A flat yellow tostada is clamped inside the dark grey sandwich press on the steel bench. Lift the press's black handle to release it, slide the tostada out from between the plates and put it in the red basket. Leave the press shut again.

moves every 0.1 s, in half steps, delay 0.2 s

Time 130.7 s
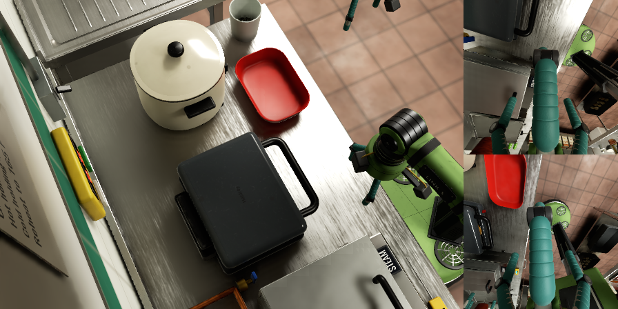C568 R570767457500600500531500595102e624723499 L573772353500600500531500595102e621722303

hold
R500496500 L500496500
R500482500e500482500 L500482500e500482500
R500464500e500464500 L500464500e500464500
R500446500e500448500 L500446500e500448500
R502436500e500442498 L502436500e502442502
R502438500e500444498 L502438500e502442502
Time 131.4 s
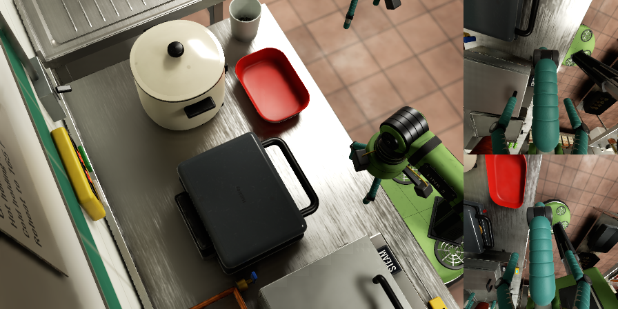C568 R570763458500600500531500595102e625718499 L573768353500600500531500595102e621717303

R500444500e500446498 L500442500e500444502
R500448500e500448500 L498448500e500448500
R498450500e500448500 L498450500e500450500
R498454500e500450500 L500454500e500452498
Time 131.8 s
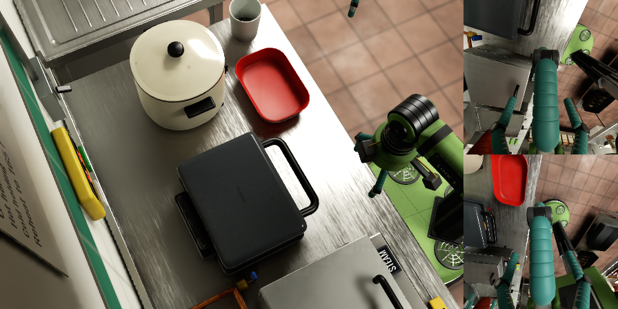C568 R570752458500600500531500595102e625708499 L573757353500600500531500595102e622707303

R500466500e499458504 L500466500e498458496
Re499474504
hold
hold
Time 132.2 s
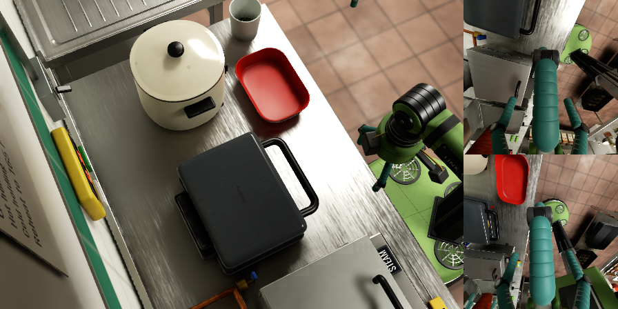C568 R570745457500600500531500595102e624701499 L573750353500600500531500595102e621700303

hold
L500498500
hold
L500500500500502502500
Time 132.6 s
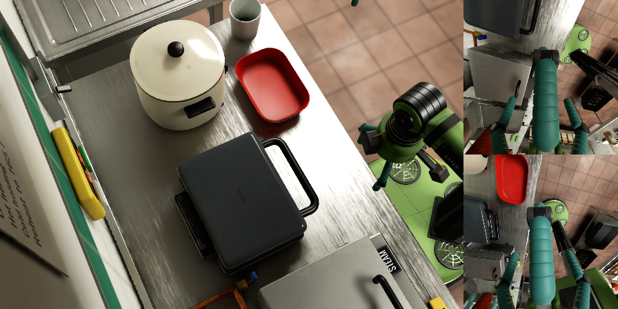C568 R570745458500600500531500595102e624701499 L573750353500600500531500595102e621700303

L490508501501506506500
L478516503502512514500
L466526504502520520500
L458532505503526526500
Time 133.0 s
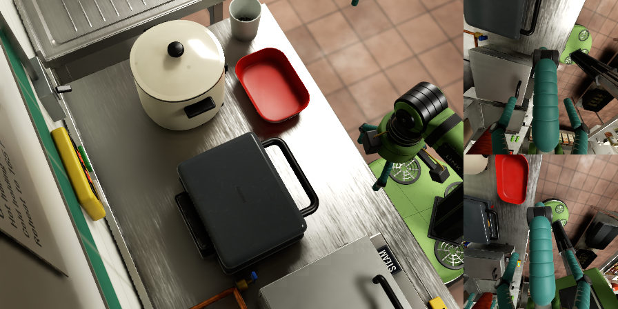C568 R570744458500600500531500595102e625701499 L572751353498600500533500595102e621701302

L455536508504530530500
L453538508506530532500
L451538508506530533500
L451538508506530533500
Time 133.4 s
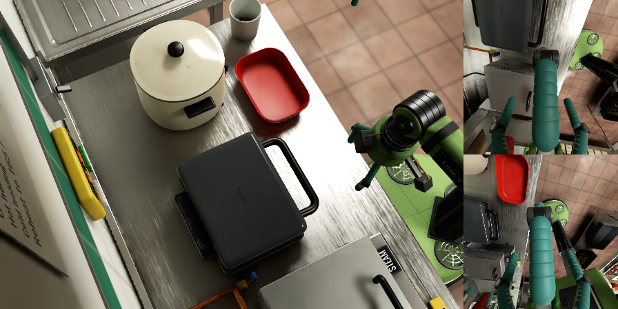C568 R570744458500600500531500595102e625701499 L565756355483598504547505588102e620708299

L455540510504530534500
L457542513504530534500
L464548517504532534500
L466550520504532534500
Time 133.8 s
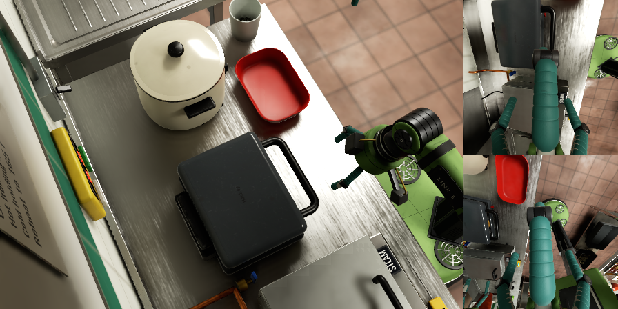C568 R570744458500600500531500595102e625701499 L557763356465593512560513579102e620723295

L473556524502530532500
L476560521496526531500
L485566522483518528500
L489568526473512526500
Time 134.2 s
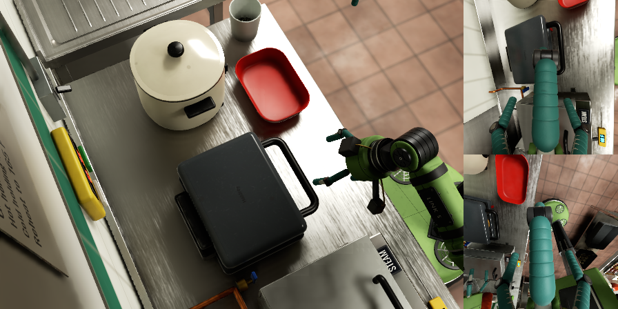C568 R570744457500600500531500595102e625701499 L551772359451584522571524566102e620751296

L493572527465508525500e479504509
L498576529463508525500e475540523
L502580530463508525500e479582539
L504582534465508525500
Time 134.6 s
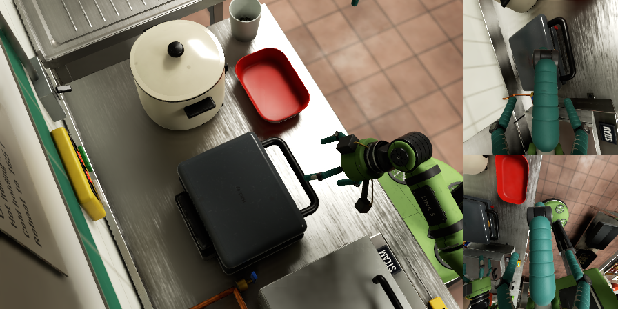C568 R570744458500600500531500595102e625701499 L549785364439578513570545555102e618756298

L508586535465508525500
L511586539463508525500
L513588539463508525500
L515586540463508525500
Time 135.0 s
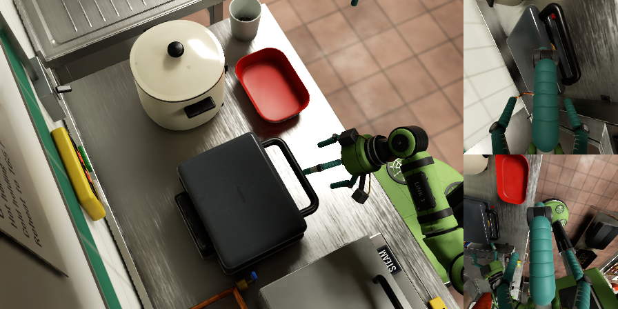C568 R570744457500600500531500595102e625701499 L550800370429570500565566539102e616773307

L515586536465508525500
L512578535466508522500
L510564529472508520500
L507544523480506515500
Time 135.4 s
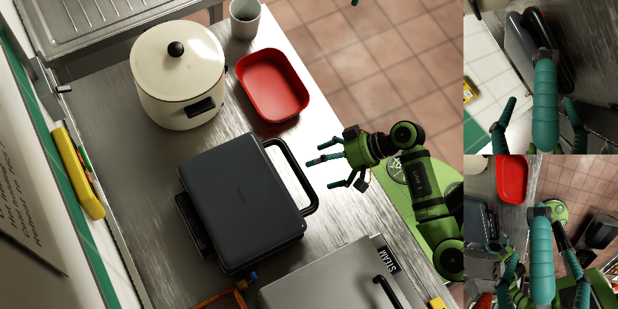C568 R570744458500600500531500595102e625701499 L552815377419558489556581519102e619786317

L505524511
L502510504
hold
hold
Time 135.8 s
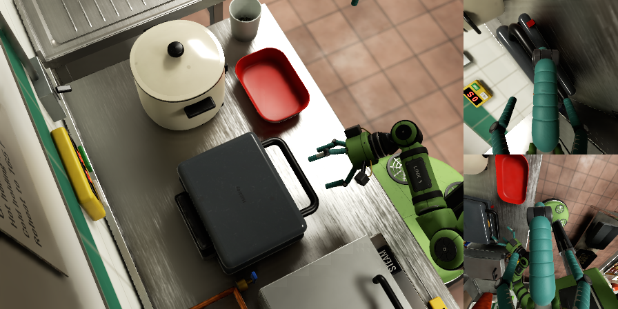C568 R570744458500600500531500595102e625701499 L554823380414550486549587508102e621791321

hold
hold
L496508502505498505461
L494520503509496511500
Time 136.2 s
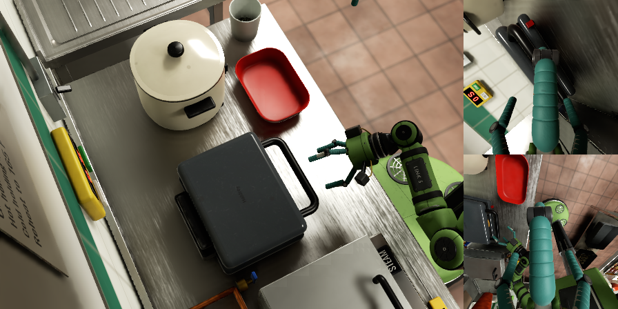C568 R570744457500600500531500595102e625701499 L554823380414550486549587508102e621791321

L488534503516494518500
L480542502519494520500
L464542500514496516500
L449538496
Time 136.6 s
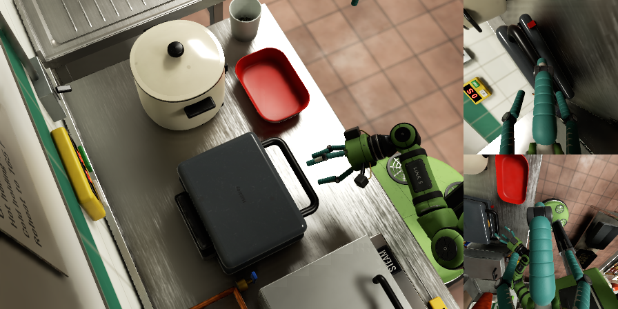C568 R570744458500600500531500595102e624701499 L552827381411545487543589515063e623793322

L445530493
L449522492
L469514496
hold
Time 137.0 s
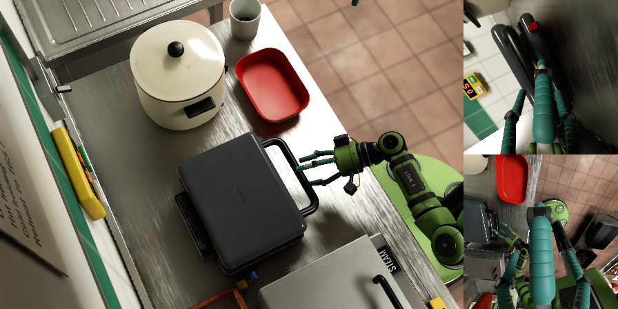C568 R570744458500600500531500595102e625701499 L544833380409540487537591519063e622794324

hold
L500498500
hold
L498500500500500500460
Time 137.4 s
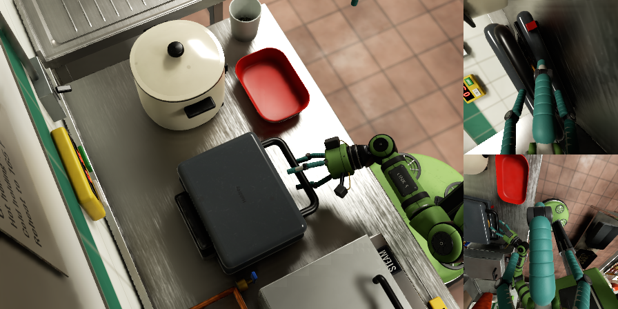C568 R570744458500600500531500595102e625701499 L541834380409540487538591519063e621794325

L500500500500500500460
L500500500500500500463
hold
hold
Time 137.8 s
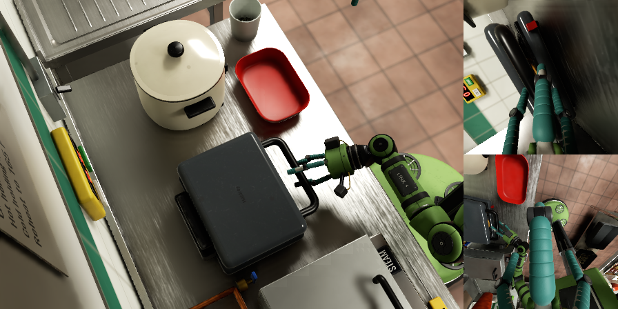C568 R570744458500600500531500595102e625701499 L541834379409540487537591519032e621794325

hold
L502500502
L500482500500500500500
L498458498498500502500e488486487
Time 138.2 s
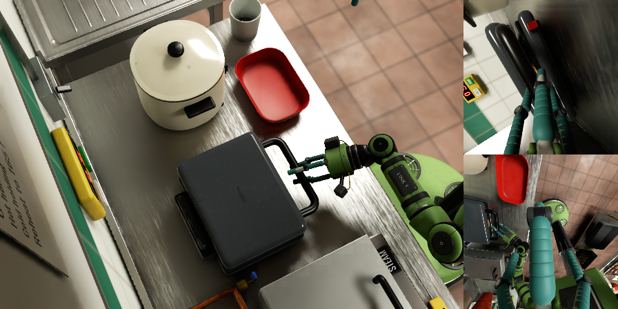C568 R570744458500600500531500595102e624701499 L541834379409540487537591519032e621794325

L491422495499500504500e479476480
L483392492495500509500
L474376487496500513500
L463370480494500513500
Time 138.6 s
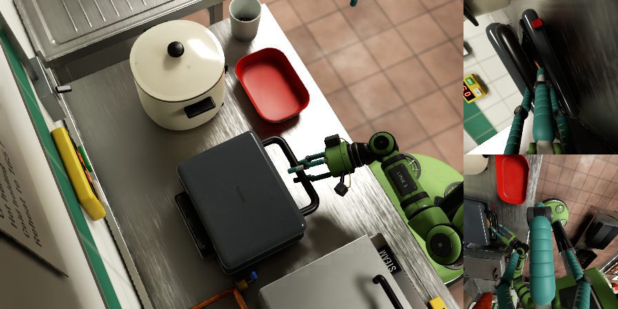C568 R569745458500600500531500595102e624701499 L540827379410541487538590519032e618791322

L453374476494500513500
L444376471494500513500
L436382468496500513500
L429386462496500513500e463446478
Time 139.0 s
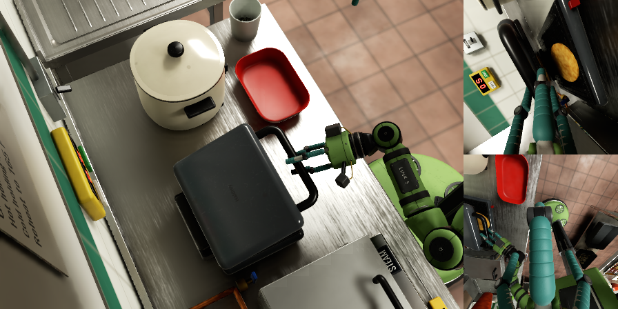C568 R570744458500600500531500595102e625701499 L535806377408537487534592517033e613785319

L422394459495500511500
L416398456496498513500
L412408455496498513500
L407414451496498513500
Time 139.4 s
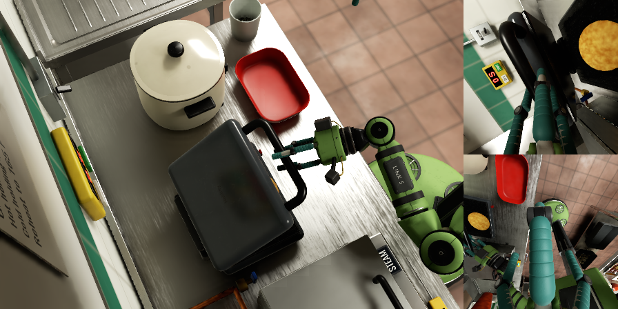C568 R570744457500600500531500595102e625701499 L524788371406532487530594515032e607775315

L403422450496498513500
L401430448495498511500
L399440446495498511500
L396448444495498511500
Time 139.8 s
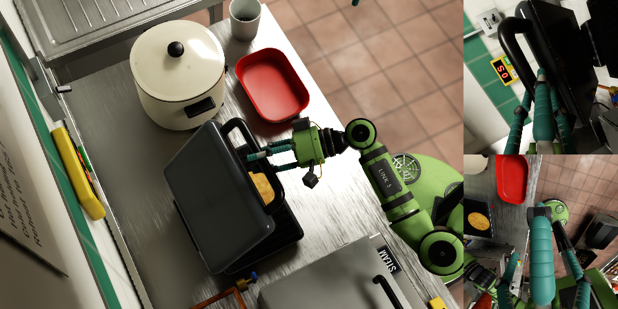C568 R570744458500600500531500595102e625701499 L508773362405527486525596512032e602769315

L394458443495498511500
L392468443495498511500
L392478441495498511500
L394486443495498511500
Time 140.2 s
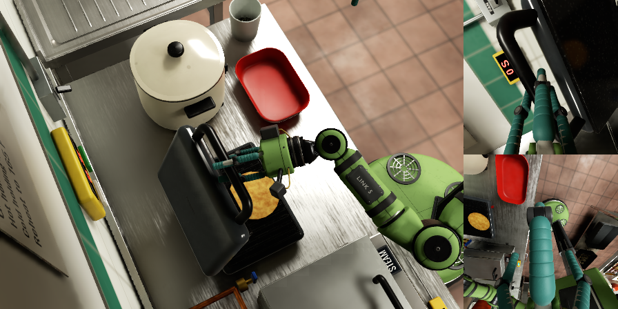C568 R570744458500600500531500595102e625701499 L489765353404523485522597510032e596765319

L403496448497498510500
L416502454497498508500
L433506462499498508500
L450508470499498506500
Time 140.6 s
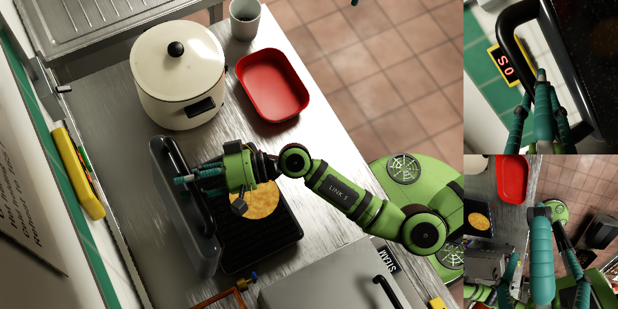C568 R570744458500600500531500595102e625701499 L471762343403518485517598508032e589763326

L469508480
hold
hold
hold
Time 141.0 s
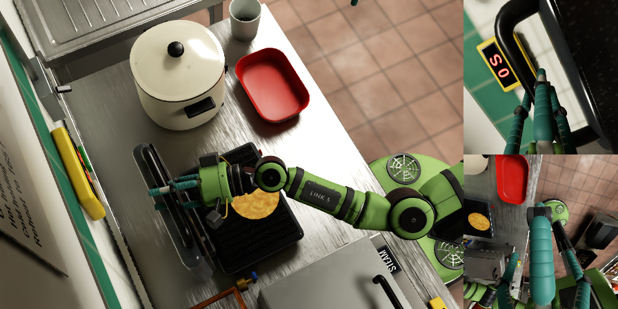C568 R570744458500600500531500595102e625701499 L462763339402516485515599507032e586761332

hold
L524502501500498502514
L547500504
L576500509
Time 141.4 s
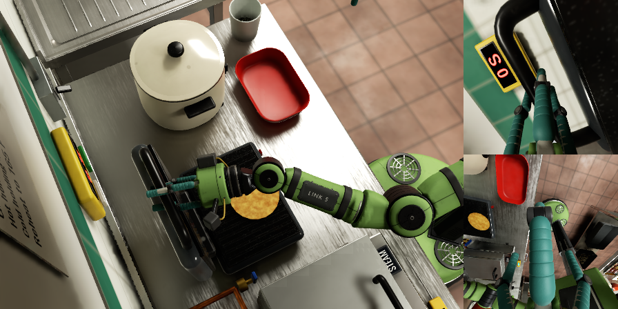C568 R570744458500600500531500595102e624701499 L462763339402515485514599507032e586761331

L589502519
L588528527501496494500
L579558537502490488500e533520472
L567586540504486481500e521528493
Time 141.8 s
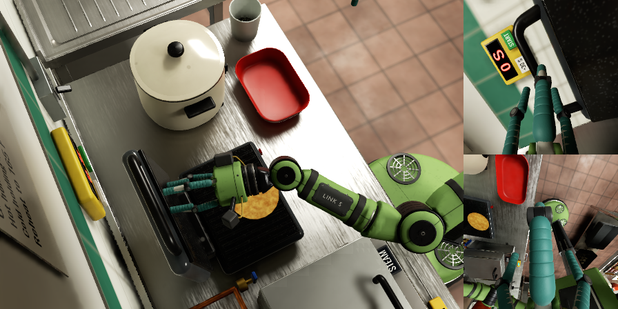C568 R570744457500600500531500595102e624701499 L474762340402514484513599507046e594765321

L564602542505484479500e517534506
L564610544505484479500
L566612544505484479500
L566610544503484479500
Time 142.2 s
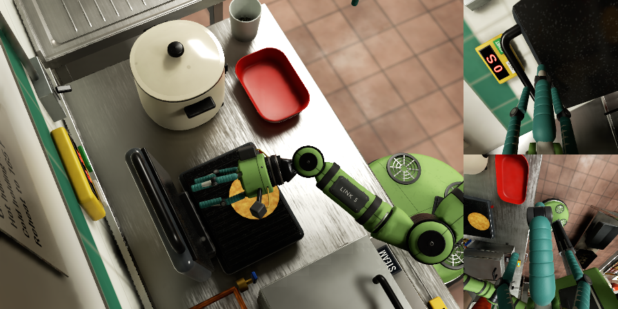C568 R570744458500600500531500595102e624701499 L486776347406524477522597511046e598771321

L564608542503484479500
L564608542503484479500
L562608543503484479500
L561606541503484479500
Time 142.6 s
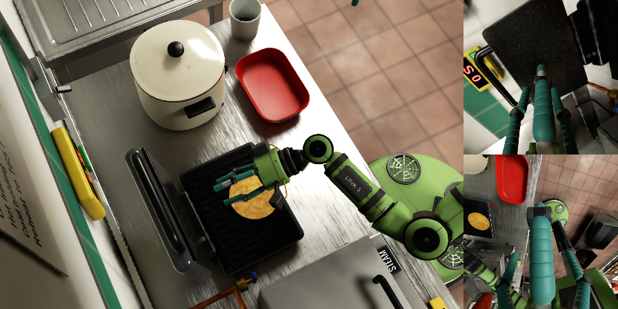C568 R570744457500600500531500595102e624701499 L498795354412536469533593516046e600779326

L559606539504486481500
L550596532502488486500
L537588524503492490500
L522574515501496494500
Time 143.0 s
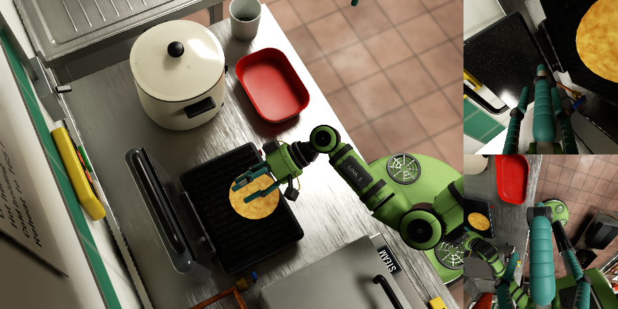C568 R570744458500600500531500595102e624701499 L508814361420547462542588521046e603787333

L511564509
L504540503
hold
hold
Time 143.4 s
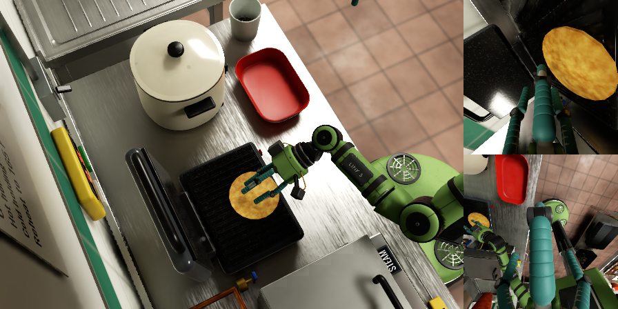C568 R570744458500600500531500595102e625701499 L512827364423550460544587523046e605790337

hold
L500514504
L503526510
L516530516e503508508
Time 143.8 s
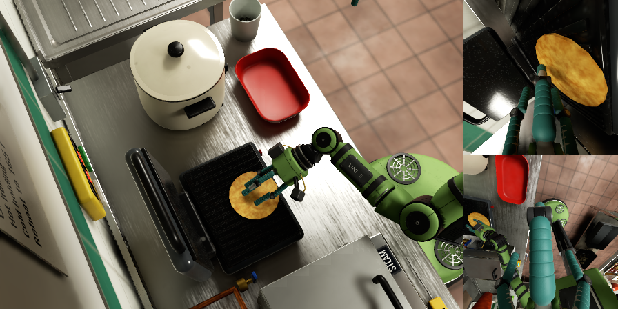C568 R570744458500600500531500595102e625701499 L513828364423550460544587523046e605791337

L529518521
L543510523
L552510526
L549508524
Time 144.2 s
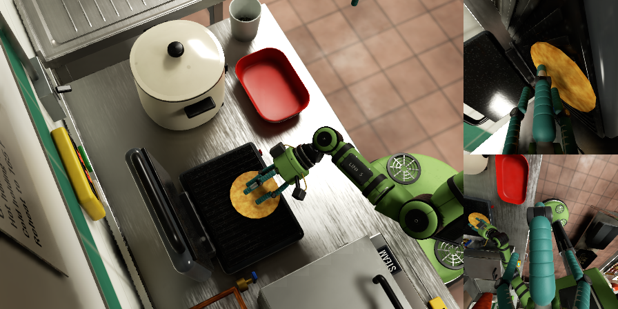C568 R570744458500600500531500595102e625701499 L515831367422549460543587523045e606792338

L541502519
L530490516500500498500
L528478515498500502500
L541476521495500511500
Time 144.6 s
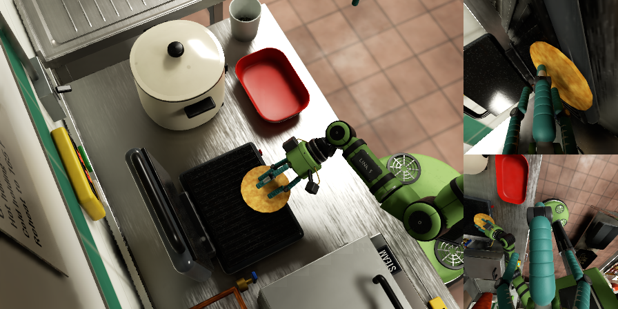C568 R570744458500600500531500595102e625701499 L523831370423549460544587523046e609794338

L564486530490500519500
L584496544487500526500
L591504547485500528500
L575518539485500528500
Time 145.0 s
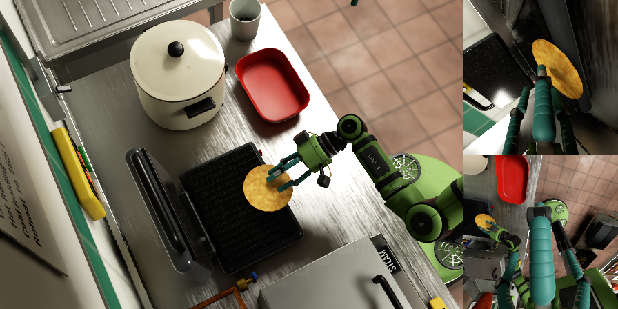C568 R570744457500600500531500595102e625701499 L531828375419542459538591519046e613797338

L552536526487500526500
L524552511489500524500
L507556505490500519500
L500540500
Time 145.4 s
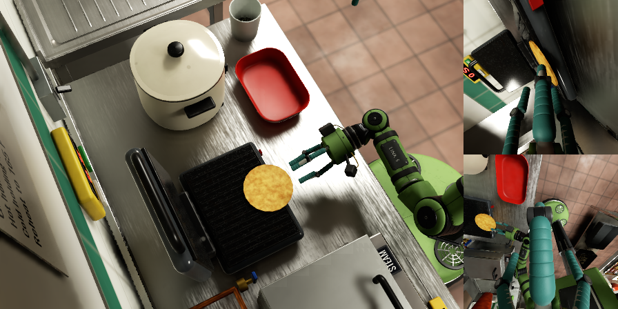C568 R570744458500600500531500595102e624701499 L543832381414525456522597511046e619802344

hold
L500504500
hold
hold
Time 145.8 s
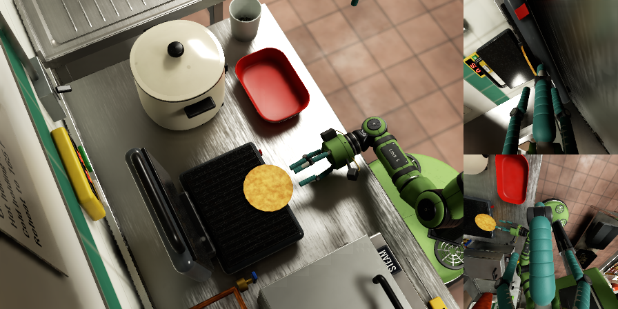C568 R570744458500600500531500595102e625701499 L544838381412517455515599508046e620803347

L481500490
L462500483
L446500474
L449500476
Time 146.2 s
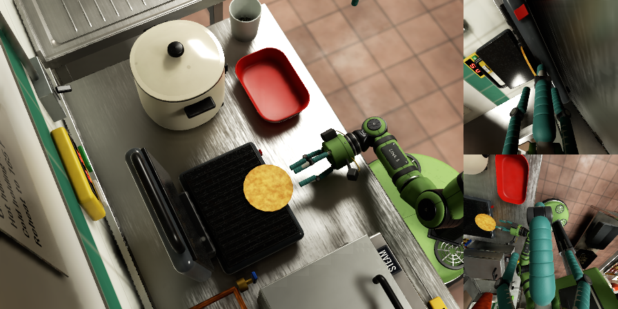C568 R570744458500600500531500595102e625701499 L542838380412518455516598508046e619803346

L466500482
L483500492
hold
hold
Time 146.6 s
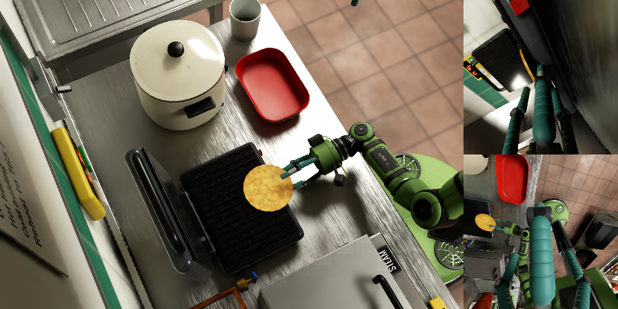C568 R570744457500600500531500595102e625701499 L534838377412518455516598508046e616801346

hold
L500500500500500500460
hold
hold
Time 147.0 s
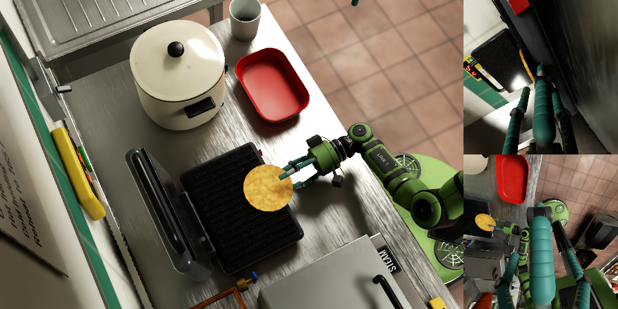C568 R570744458500600500531500595102e625701499 L534838377412518455516598508046e616801346

hold
hold
hold
L504508501
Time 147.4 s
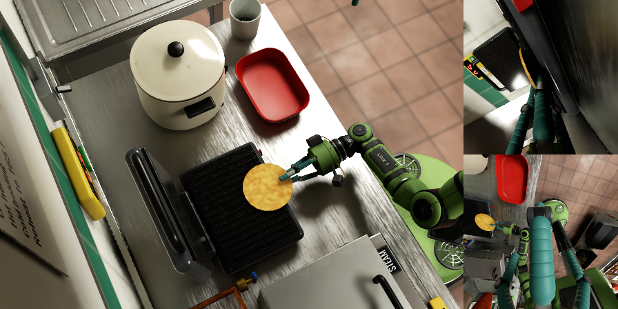C568 R570744458500600500531500595102e625701499 L534837377412515455513599507011e616801346

L517500508e501498496
L534488518e505500491
L552474526
L558464531
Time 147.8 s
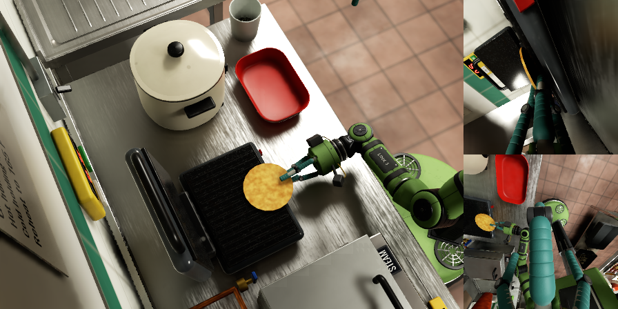C568 R570744457500600500531500595102e625701499 L535836377412514455513599507010e616801346

L553458536501504494500
L538456544500508496500
L519466556499522494497
L505476570499534492500
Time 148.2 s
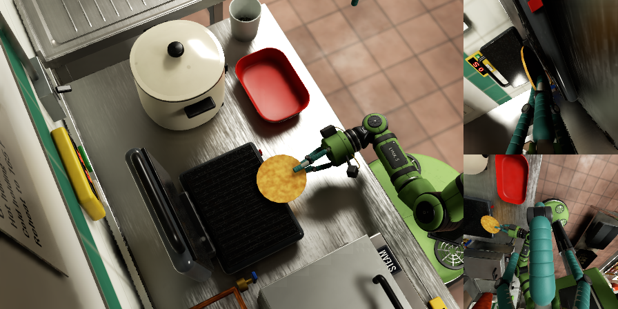C568 R570744458500600500531500595102e625701499 L544830383412518456516598508008e618802344

L494484577499542490500
L490490582499544488500
L486492582499546488500
L486494582499546488500
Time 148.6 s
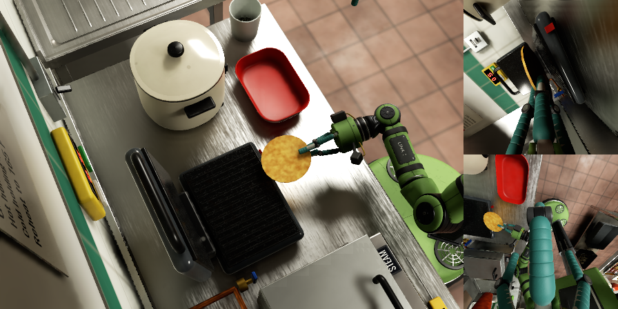C568 R570744458500600500531500595102e625701499 L545826395406522474522597503008e617801343

L486494582499546488500e469478490
L486492582499546488500e465476492
L486492580499546488500e465474492
L488494582499546488500e465476496
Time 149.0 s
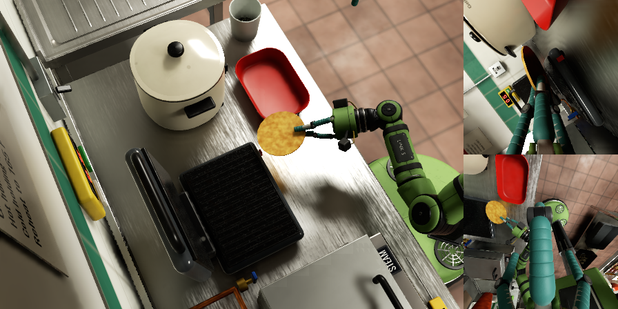C568 R570744458500600500531500595102e625701499 L543825409404529500529596495008e612797341

L488494582499546488500e464474498
L488494582499546488500e462472501
L488492580501546488500e460468505
L490492580501546488500e457466507
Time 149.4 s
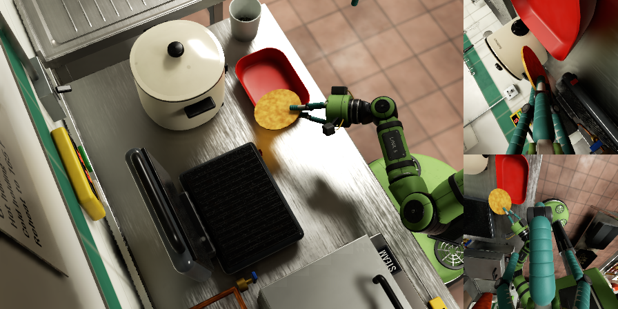C568 R570744458500600500531500595102e625701499 L541823424410536526533593485008e605793341

L490492580499544488500
L489494574499542488500
L492494564499536490500
L494494547499528492500
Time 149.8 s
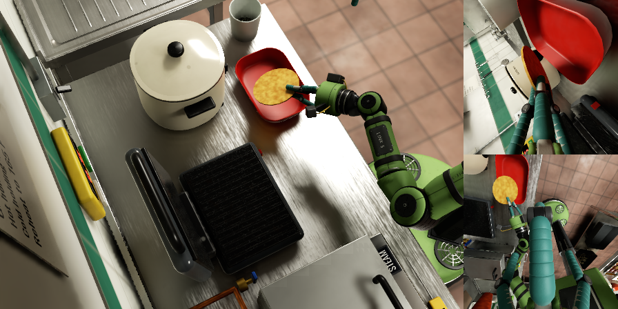C568 R570744458500600500531500595102e625701499 L539822438423542548534591475008e598787343

L499496528500516496500
hold
hold
L500500500
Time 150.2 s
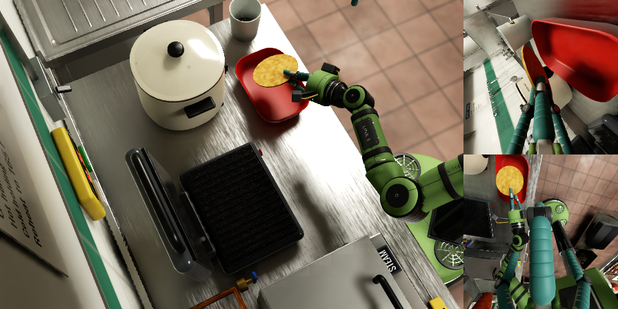C568 R570744458500600500531500595102e625701499 L538821446433546559534589469008e594783345

hold
L498502500
L493516505500500498500
L485532512498500496500
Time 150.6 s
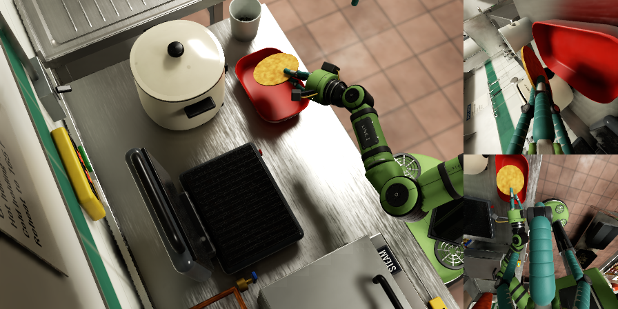C568 R570744458500600500531500595102e625701499 L538821446433546559534589469008e594783345

L480548517495500495500
L476556519495500495500
L480554517495502495500
L485546512
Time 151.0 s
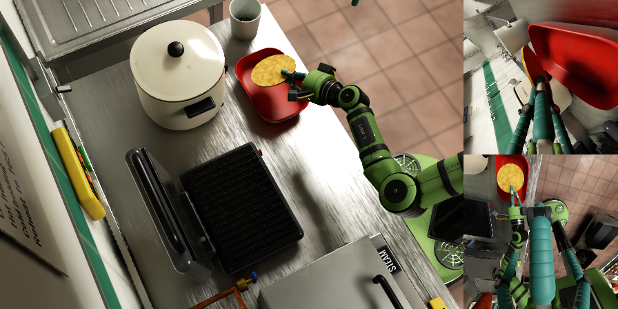C568 R570744457500600500531500595102e625701499 L535827448435548559536588468008e593785350

L491538505
L496534502
L498524500
hold
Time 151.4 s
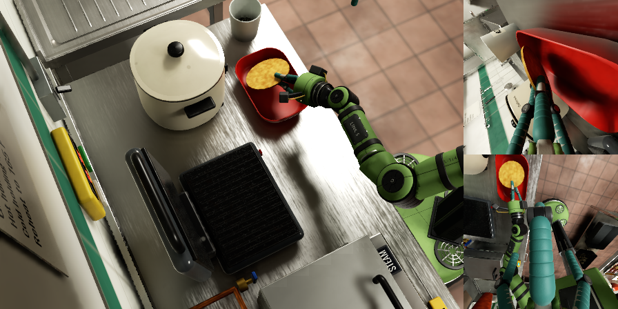C568 R570744458500600500531500595102e625701499 L533835450436550558537586466008e594787355

hold
hold
hold
L504506498496498497533
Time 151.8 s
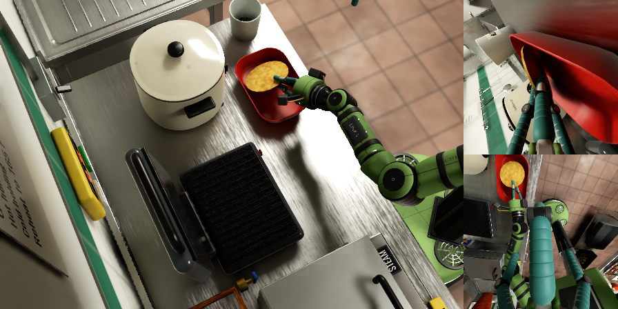C568 R570744458500600500531500595102e625701499 L532838450436550558537587466008e595787355

L505512493493498493500
L509518493491500489500
L511520491491500489500
L513520488488500487500
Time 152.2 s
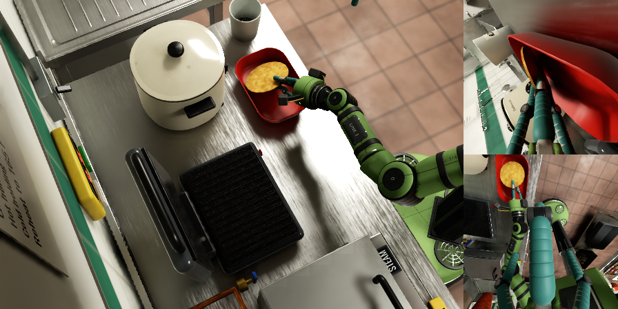C568 R570744458500600500531500595102e625701499 L533839450437553556540585465031e594786356

L514520486488500487500
L514518486488500487500
L518518484488500487500
L522504481
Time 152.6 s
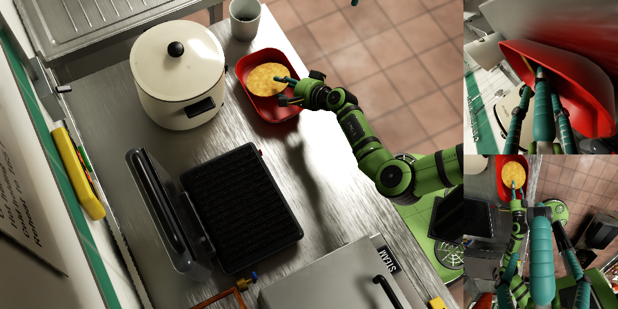C568 R570744458500600500531500595102e625701499 L535842447441561553546579459041e592784355

L525490477
L529460474502500504500
L527434472509500509500
L520416463512498513500e504480433
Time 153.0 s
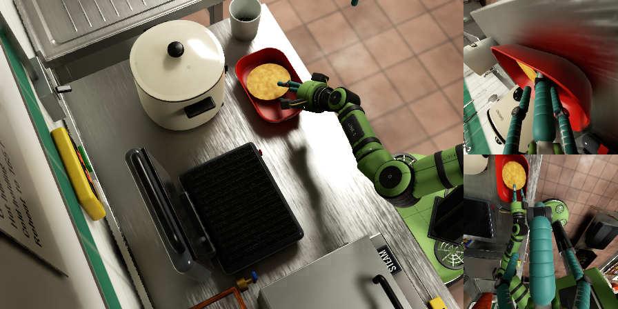C568 R570744458500600500531500595102e625701499 L539843444444566550549575456041e591782351

L508412451510494513500
L490412433508488513500
L474416417506482513500
L462418406506478513500
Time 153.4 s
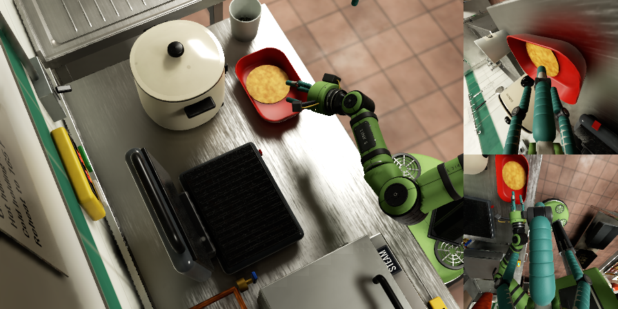C568 R570744458500600500531500595102e625701499 L542828437439559552544581461041e592779339

L458420402505478511500
L456420403505478511500
L454424403505478511500
L448426404506476513500
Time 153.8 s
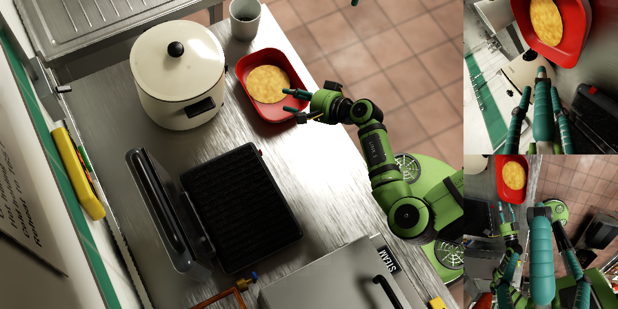C568 R570744458500600500531500595102e624701499 L536814421428552546543585470041e595772326

L444430404504476514500
L438432405504476514500
L436434405506474513500
L432436406506474513500
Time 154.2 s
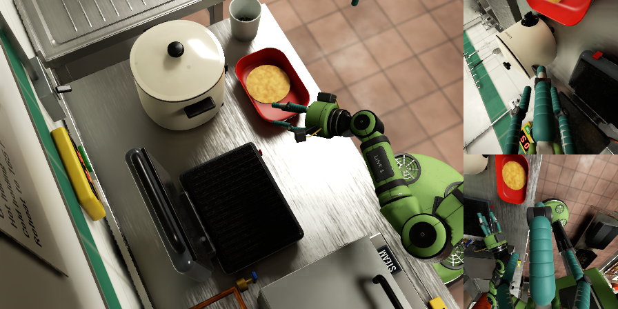C568 R570744458500600500531500595102e625701499 L527801404419545537540589478041e598765317

L428438404506474513500
L424440405504474514500e505468479
L424442405506474513500e504472483
L424442407506474515500e501476490
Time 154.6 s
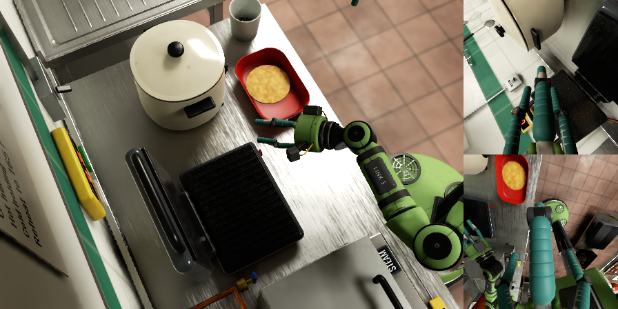C568 R570744458500600500531500595102e625701499 L515790387411537525535593487041e600760312

L426442404506474515500
L426442406506474515500
L426442404504474514500
L426442404504474514500
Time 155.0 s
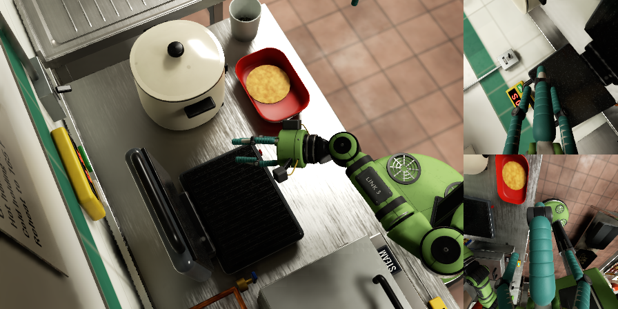C568 R570744458500600500531500595102e624700499 L502780370405529511528596495041e600756310

L426442406506474513500
L428444408506474513500
L433446414506474513500
L445456428503480512500
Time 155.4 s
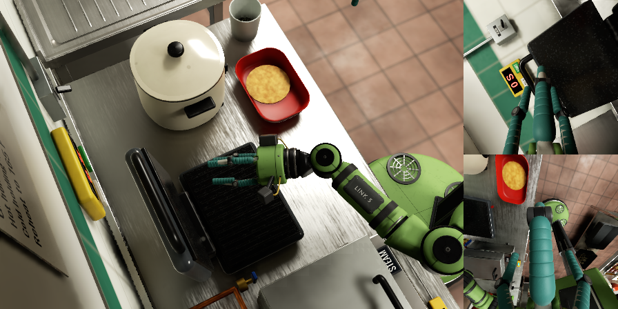C568 R570744458500600500531500595102e625700499 L488769354402520497520598502041e598755312

L459464445503484508500
L476480469
hold
hold
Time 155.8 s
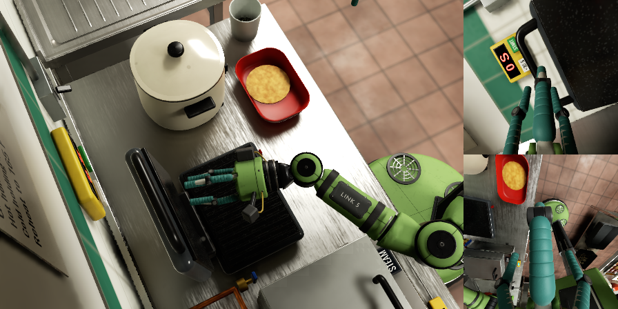C568 R570744458500600500531500595102e625700499 L479762341402515486514599506041e595755314

L500500502500500502500
hold
hold
hold
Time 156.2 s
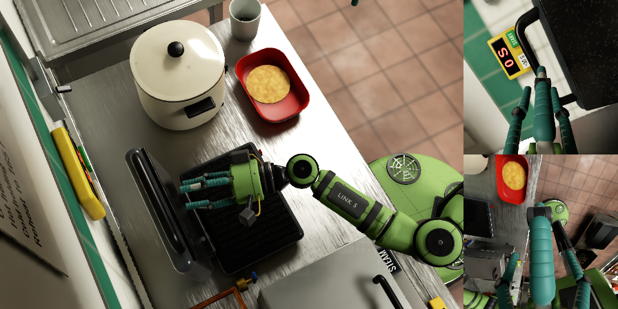C568 R570744458500600500531500595102e624700499 L478761340402514485513599507041e595755315

L477504497500500500518
L455508494
L426510491
L412512489500498500500
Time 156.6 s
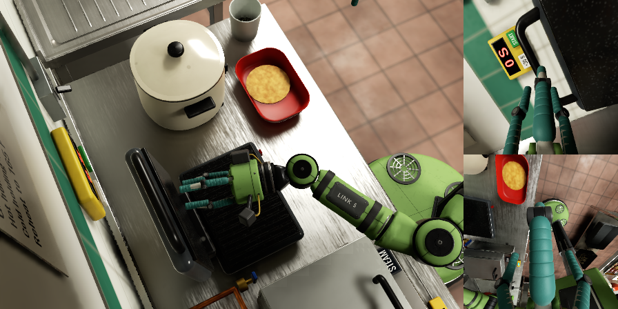C568 R570744457500600500531500595102e624700499 L476761340402514485513599507044e593755317

L416512488
L434510490
L463504495
hold
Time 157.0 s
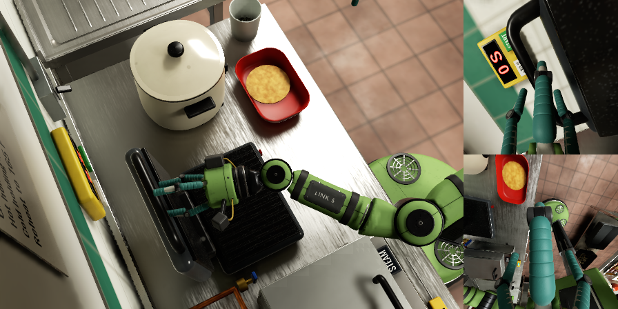C568 R570744458500600500531500595102e625700499 L462764338402514484513599507059e585755330

L498498498
hold
hold
L498502500500500500462
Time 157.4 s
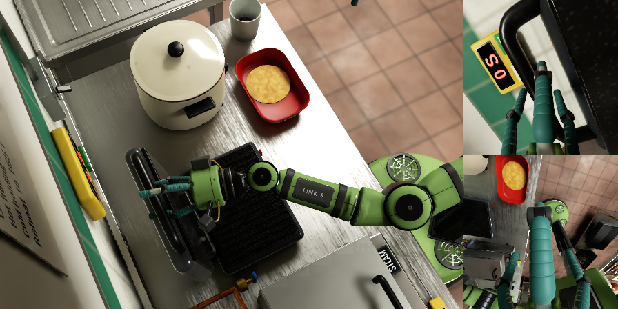C568 R570744458500600500531500595102e625700499 L459764338402514484513599507059e583755333

hold
L500500500
hold
L504502501
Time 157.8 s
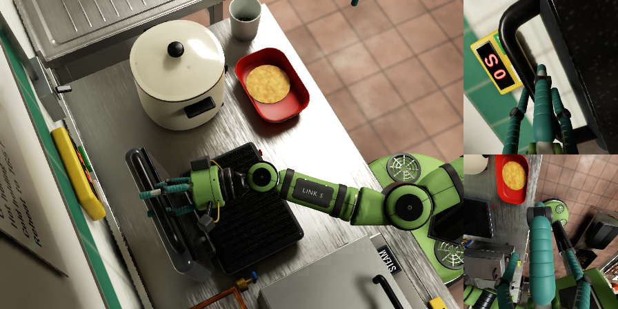C568 R570744458500600500531500595102e624700499 L459764338402514484513599507032e583755333

L519500510502500498500
L541496521
L573494537503500496500e538500433
L597494548505502493500
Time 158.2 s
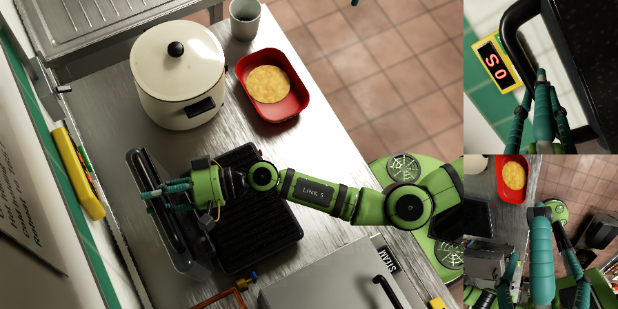C568 R569744458500600500531500595102e624701499 L460763338402514483513599506032e585755330

L612502559507502491500
L616510560509504491500
L616520560509502489500
L614530560509502489500
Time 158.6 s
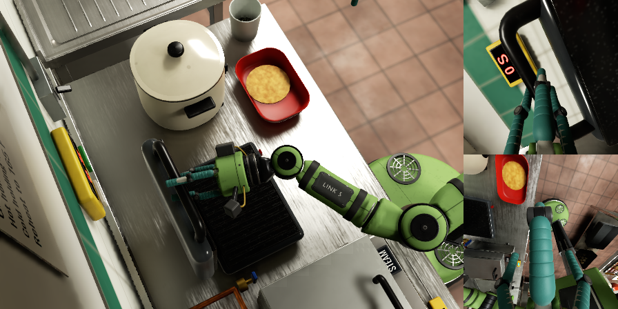C568 R570744458500600500531500595102e624701499 L476762347403516483515599507033e592755318

L610540559509502489500
L608548559509502491500
L604558558509502489500
L602566556509502489500
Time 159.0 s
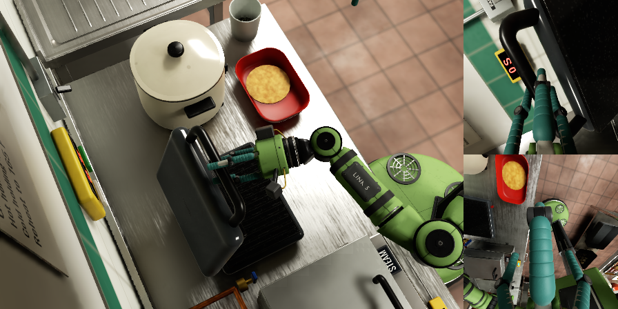C568 R570744458500600500531500595102e624701499 L496766357404521484520598509033e597757313

L595574553509502491500
L591582551507502491500
L587588550507502491500
L580594546507502489500e508540515
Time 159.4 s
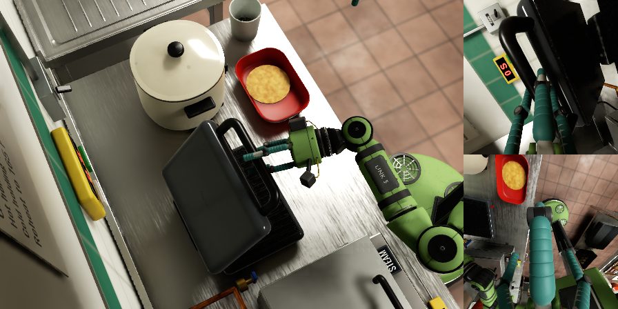C568 R570744457500600500531500595102e624701499 L514778366405526484524596512033e600762312

L574600543509502489500e510542517
L569604540507502489500e511546521
L563610537507500489500e515552524
L557614533507500491500e517554526
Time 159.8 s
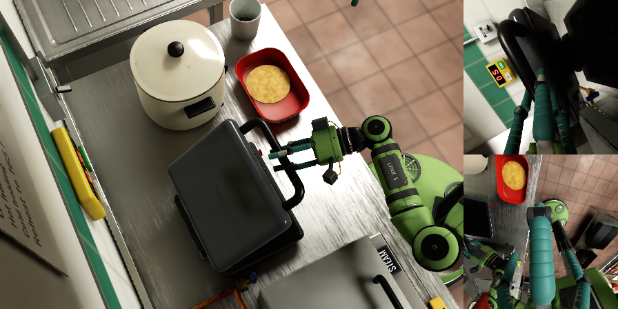C568 R570744457500600500531500595102e625701499 L528794373406531486529595514032e602770315

L548616530507500491500e518552528
L540616527507502491500
L531600520507502491500
L522584517
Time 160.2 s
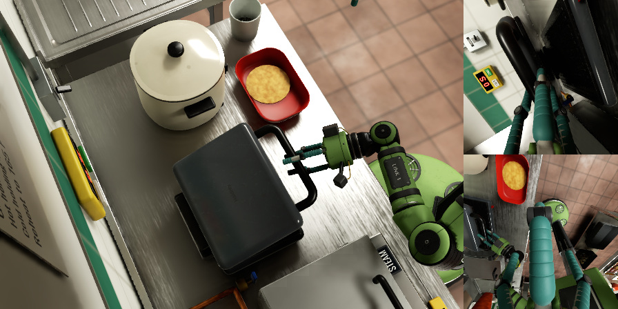C568 R570744457500600500531500595102e625701499 L537815377408535486533593517032e605779320

L516562512
L511548511503500496500
L507530509503500496500
L507518509
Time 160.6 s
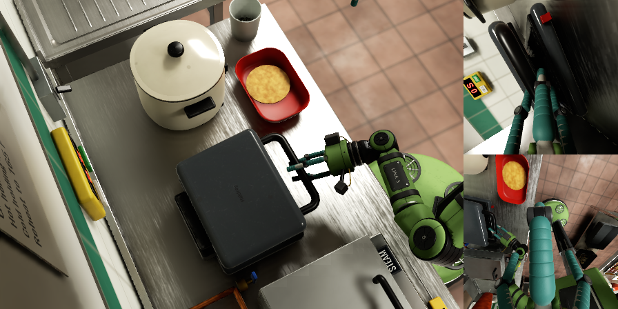C568 R569744457500600500531500595102e625701499 L540829379408538487535592518032e608784323

L505510507
L505508507
L505508507
L505508507
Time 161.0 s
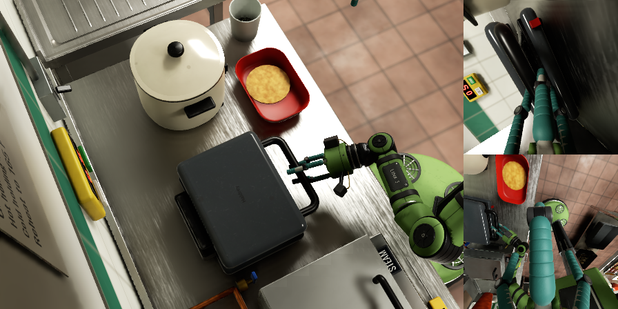C568 R569744457500600500531500595102e625701499 L540833379409539487536591519032e608785324

hold
hold
hold
L526492511502502498540
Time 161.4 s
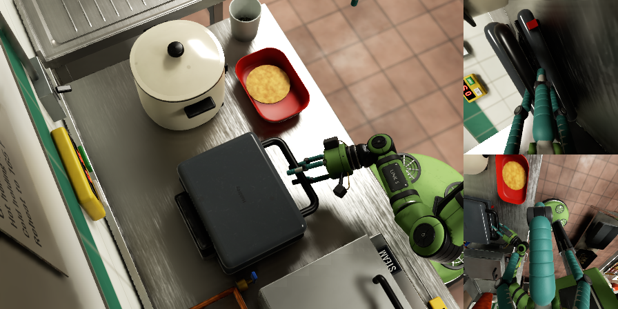C568 R570744457500600500531500595102e625701499 L540834379409539487536591519032e608786324

L548478512502502498540
L573452517502502498540
L576428511502500500540e506488481
L565408508500500500532
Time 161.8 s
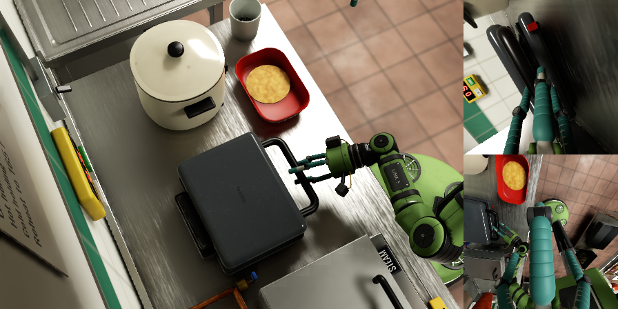C568 R569745458500600500531500595102e624701499 L545832381409540488538591519058e610785323

L549398504
L531406504
L521424503
L512452502
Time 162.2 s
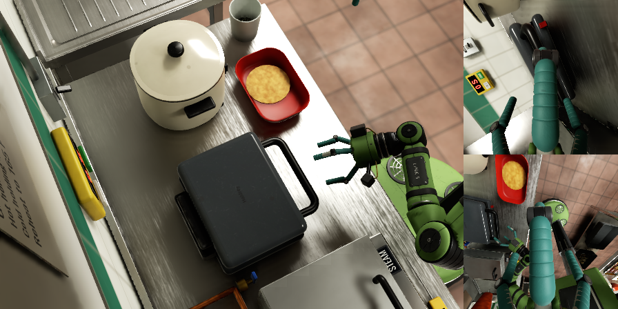C568 R570744457500600500531500595102e624701499 L556817382409541488538590519102e609782320

hold
L502494500
hold
hold
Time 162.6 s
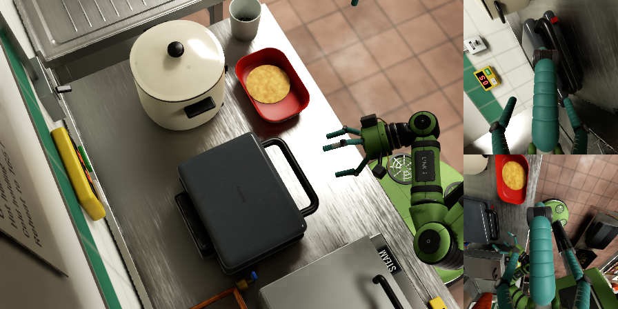C568 R570744458500600500531500595102e625701499 L559809383409541488538591519102e609782319

hold
hold
hold
hold
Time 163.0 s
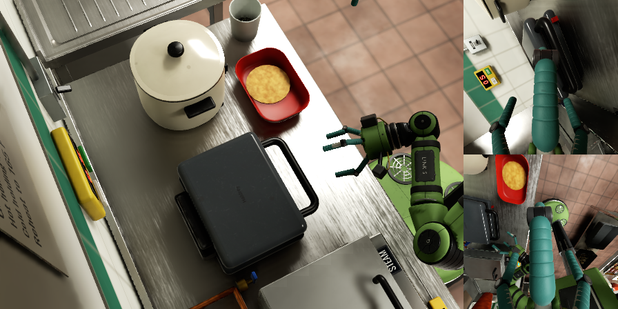C568 R570744458500600500531500595102e625701499 L558809383409540488538591519102e609782320

hold
hold
hold
hold
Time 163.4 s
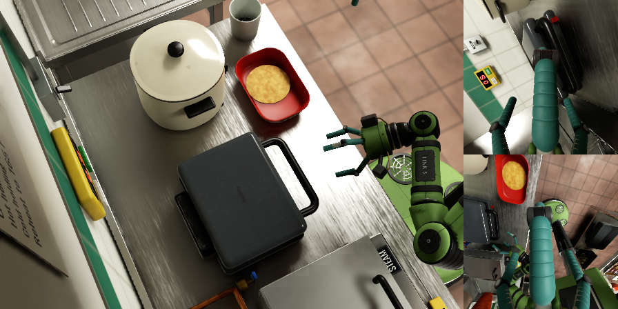C568 R570744458500600500531500595102e625701499 L559809383409540488538591519102e609782320

hold
hold
hold
hold
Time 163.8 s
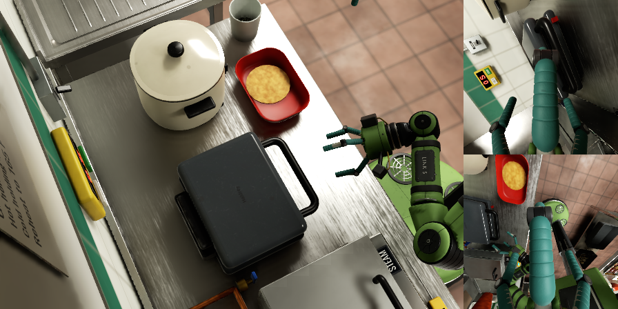C568 R570744458500600500531500595102e625701499 L559809383409540488538591519102e609782320

hold
hold
hold
hold
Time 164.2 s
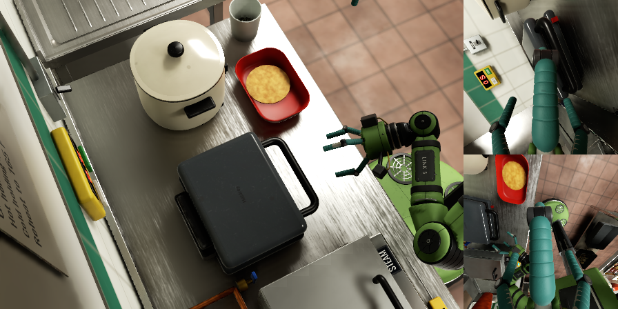C568 R570744458500600500531500595102e625701499 L559809383409540488538591519102e609782320

done
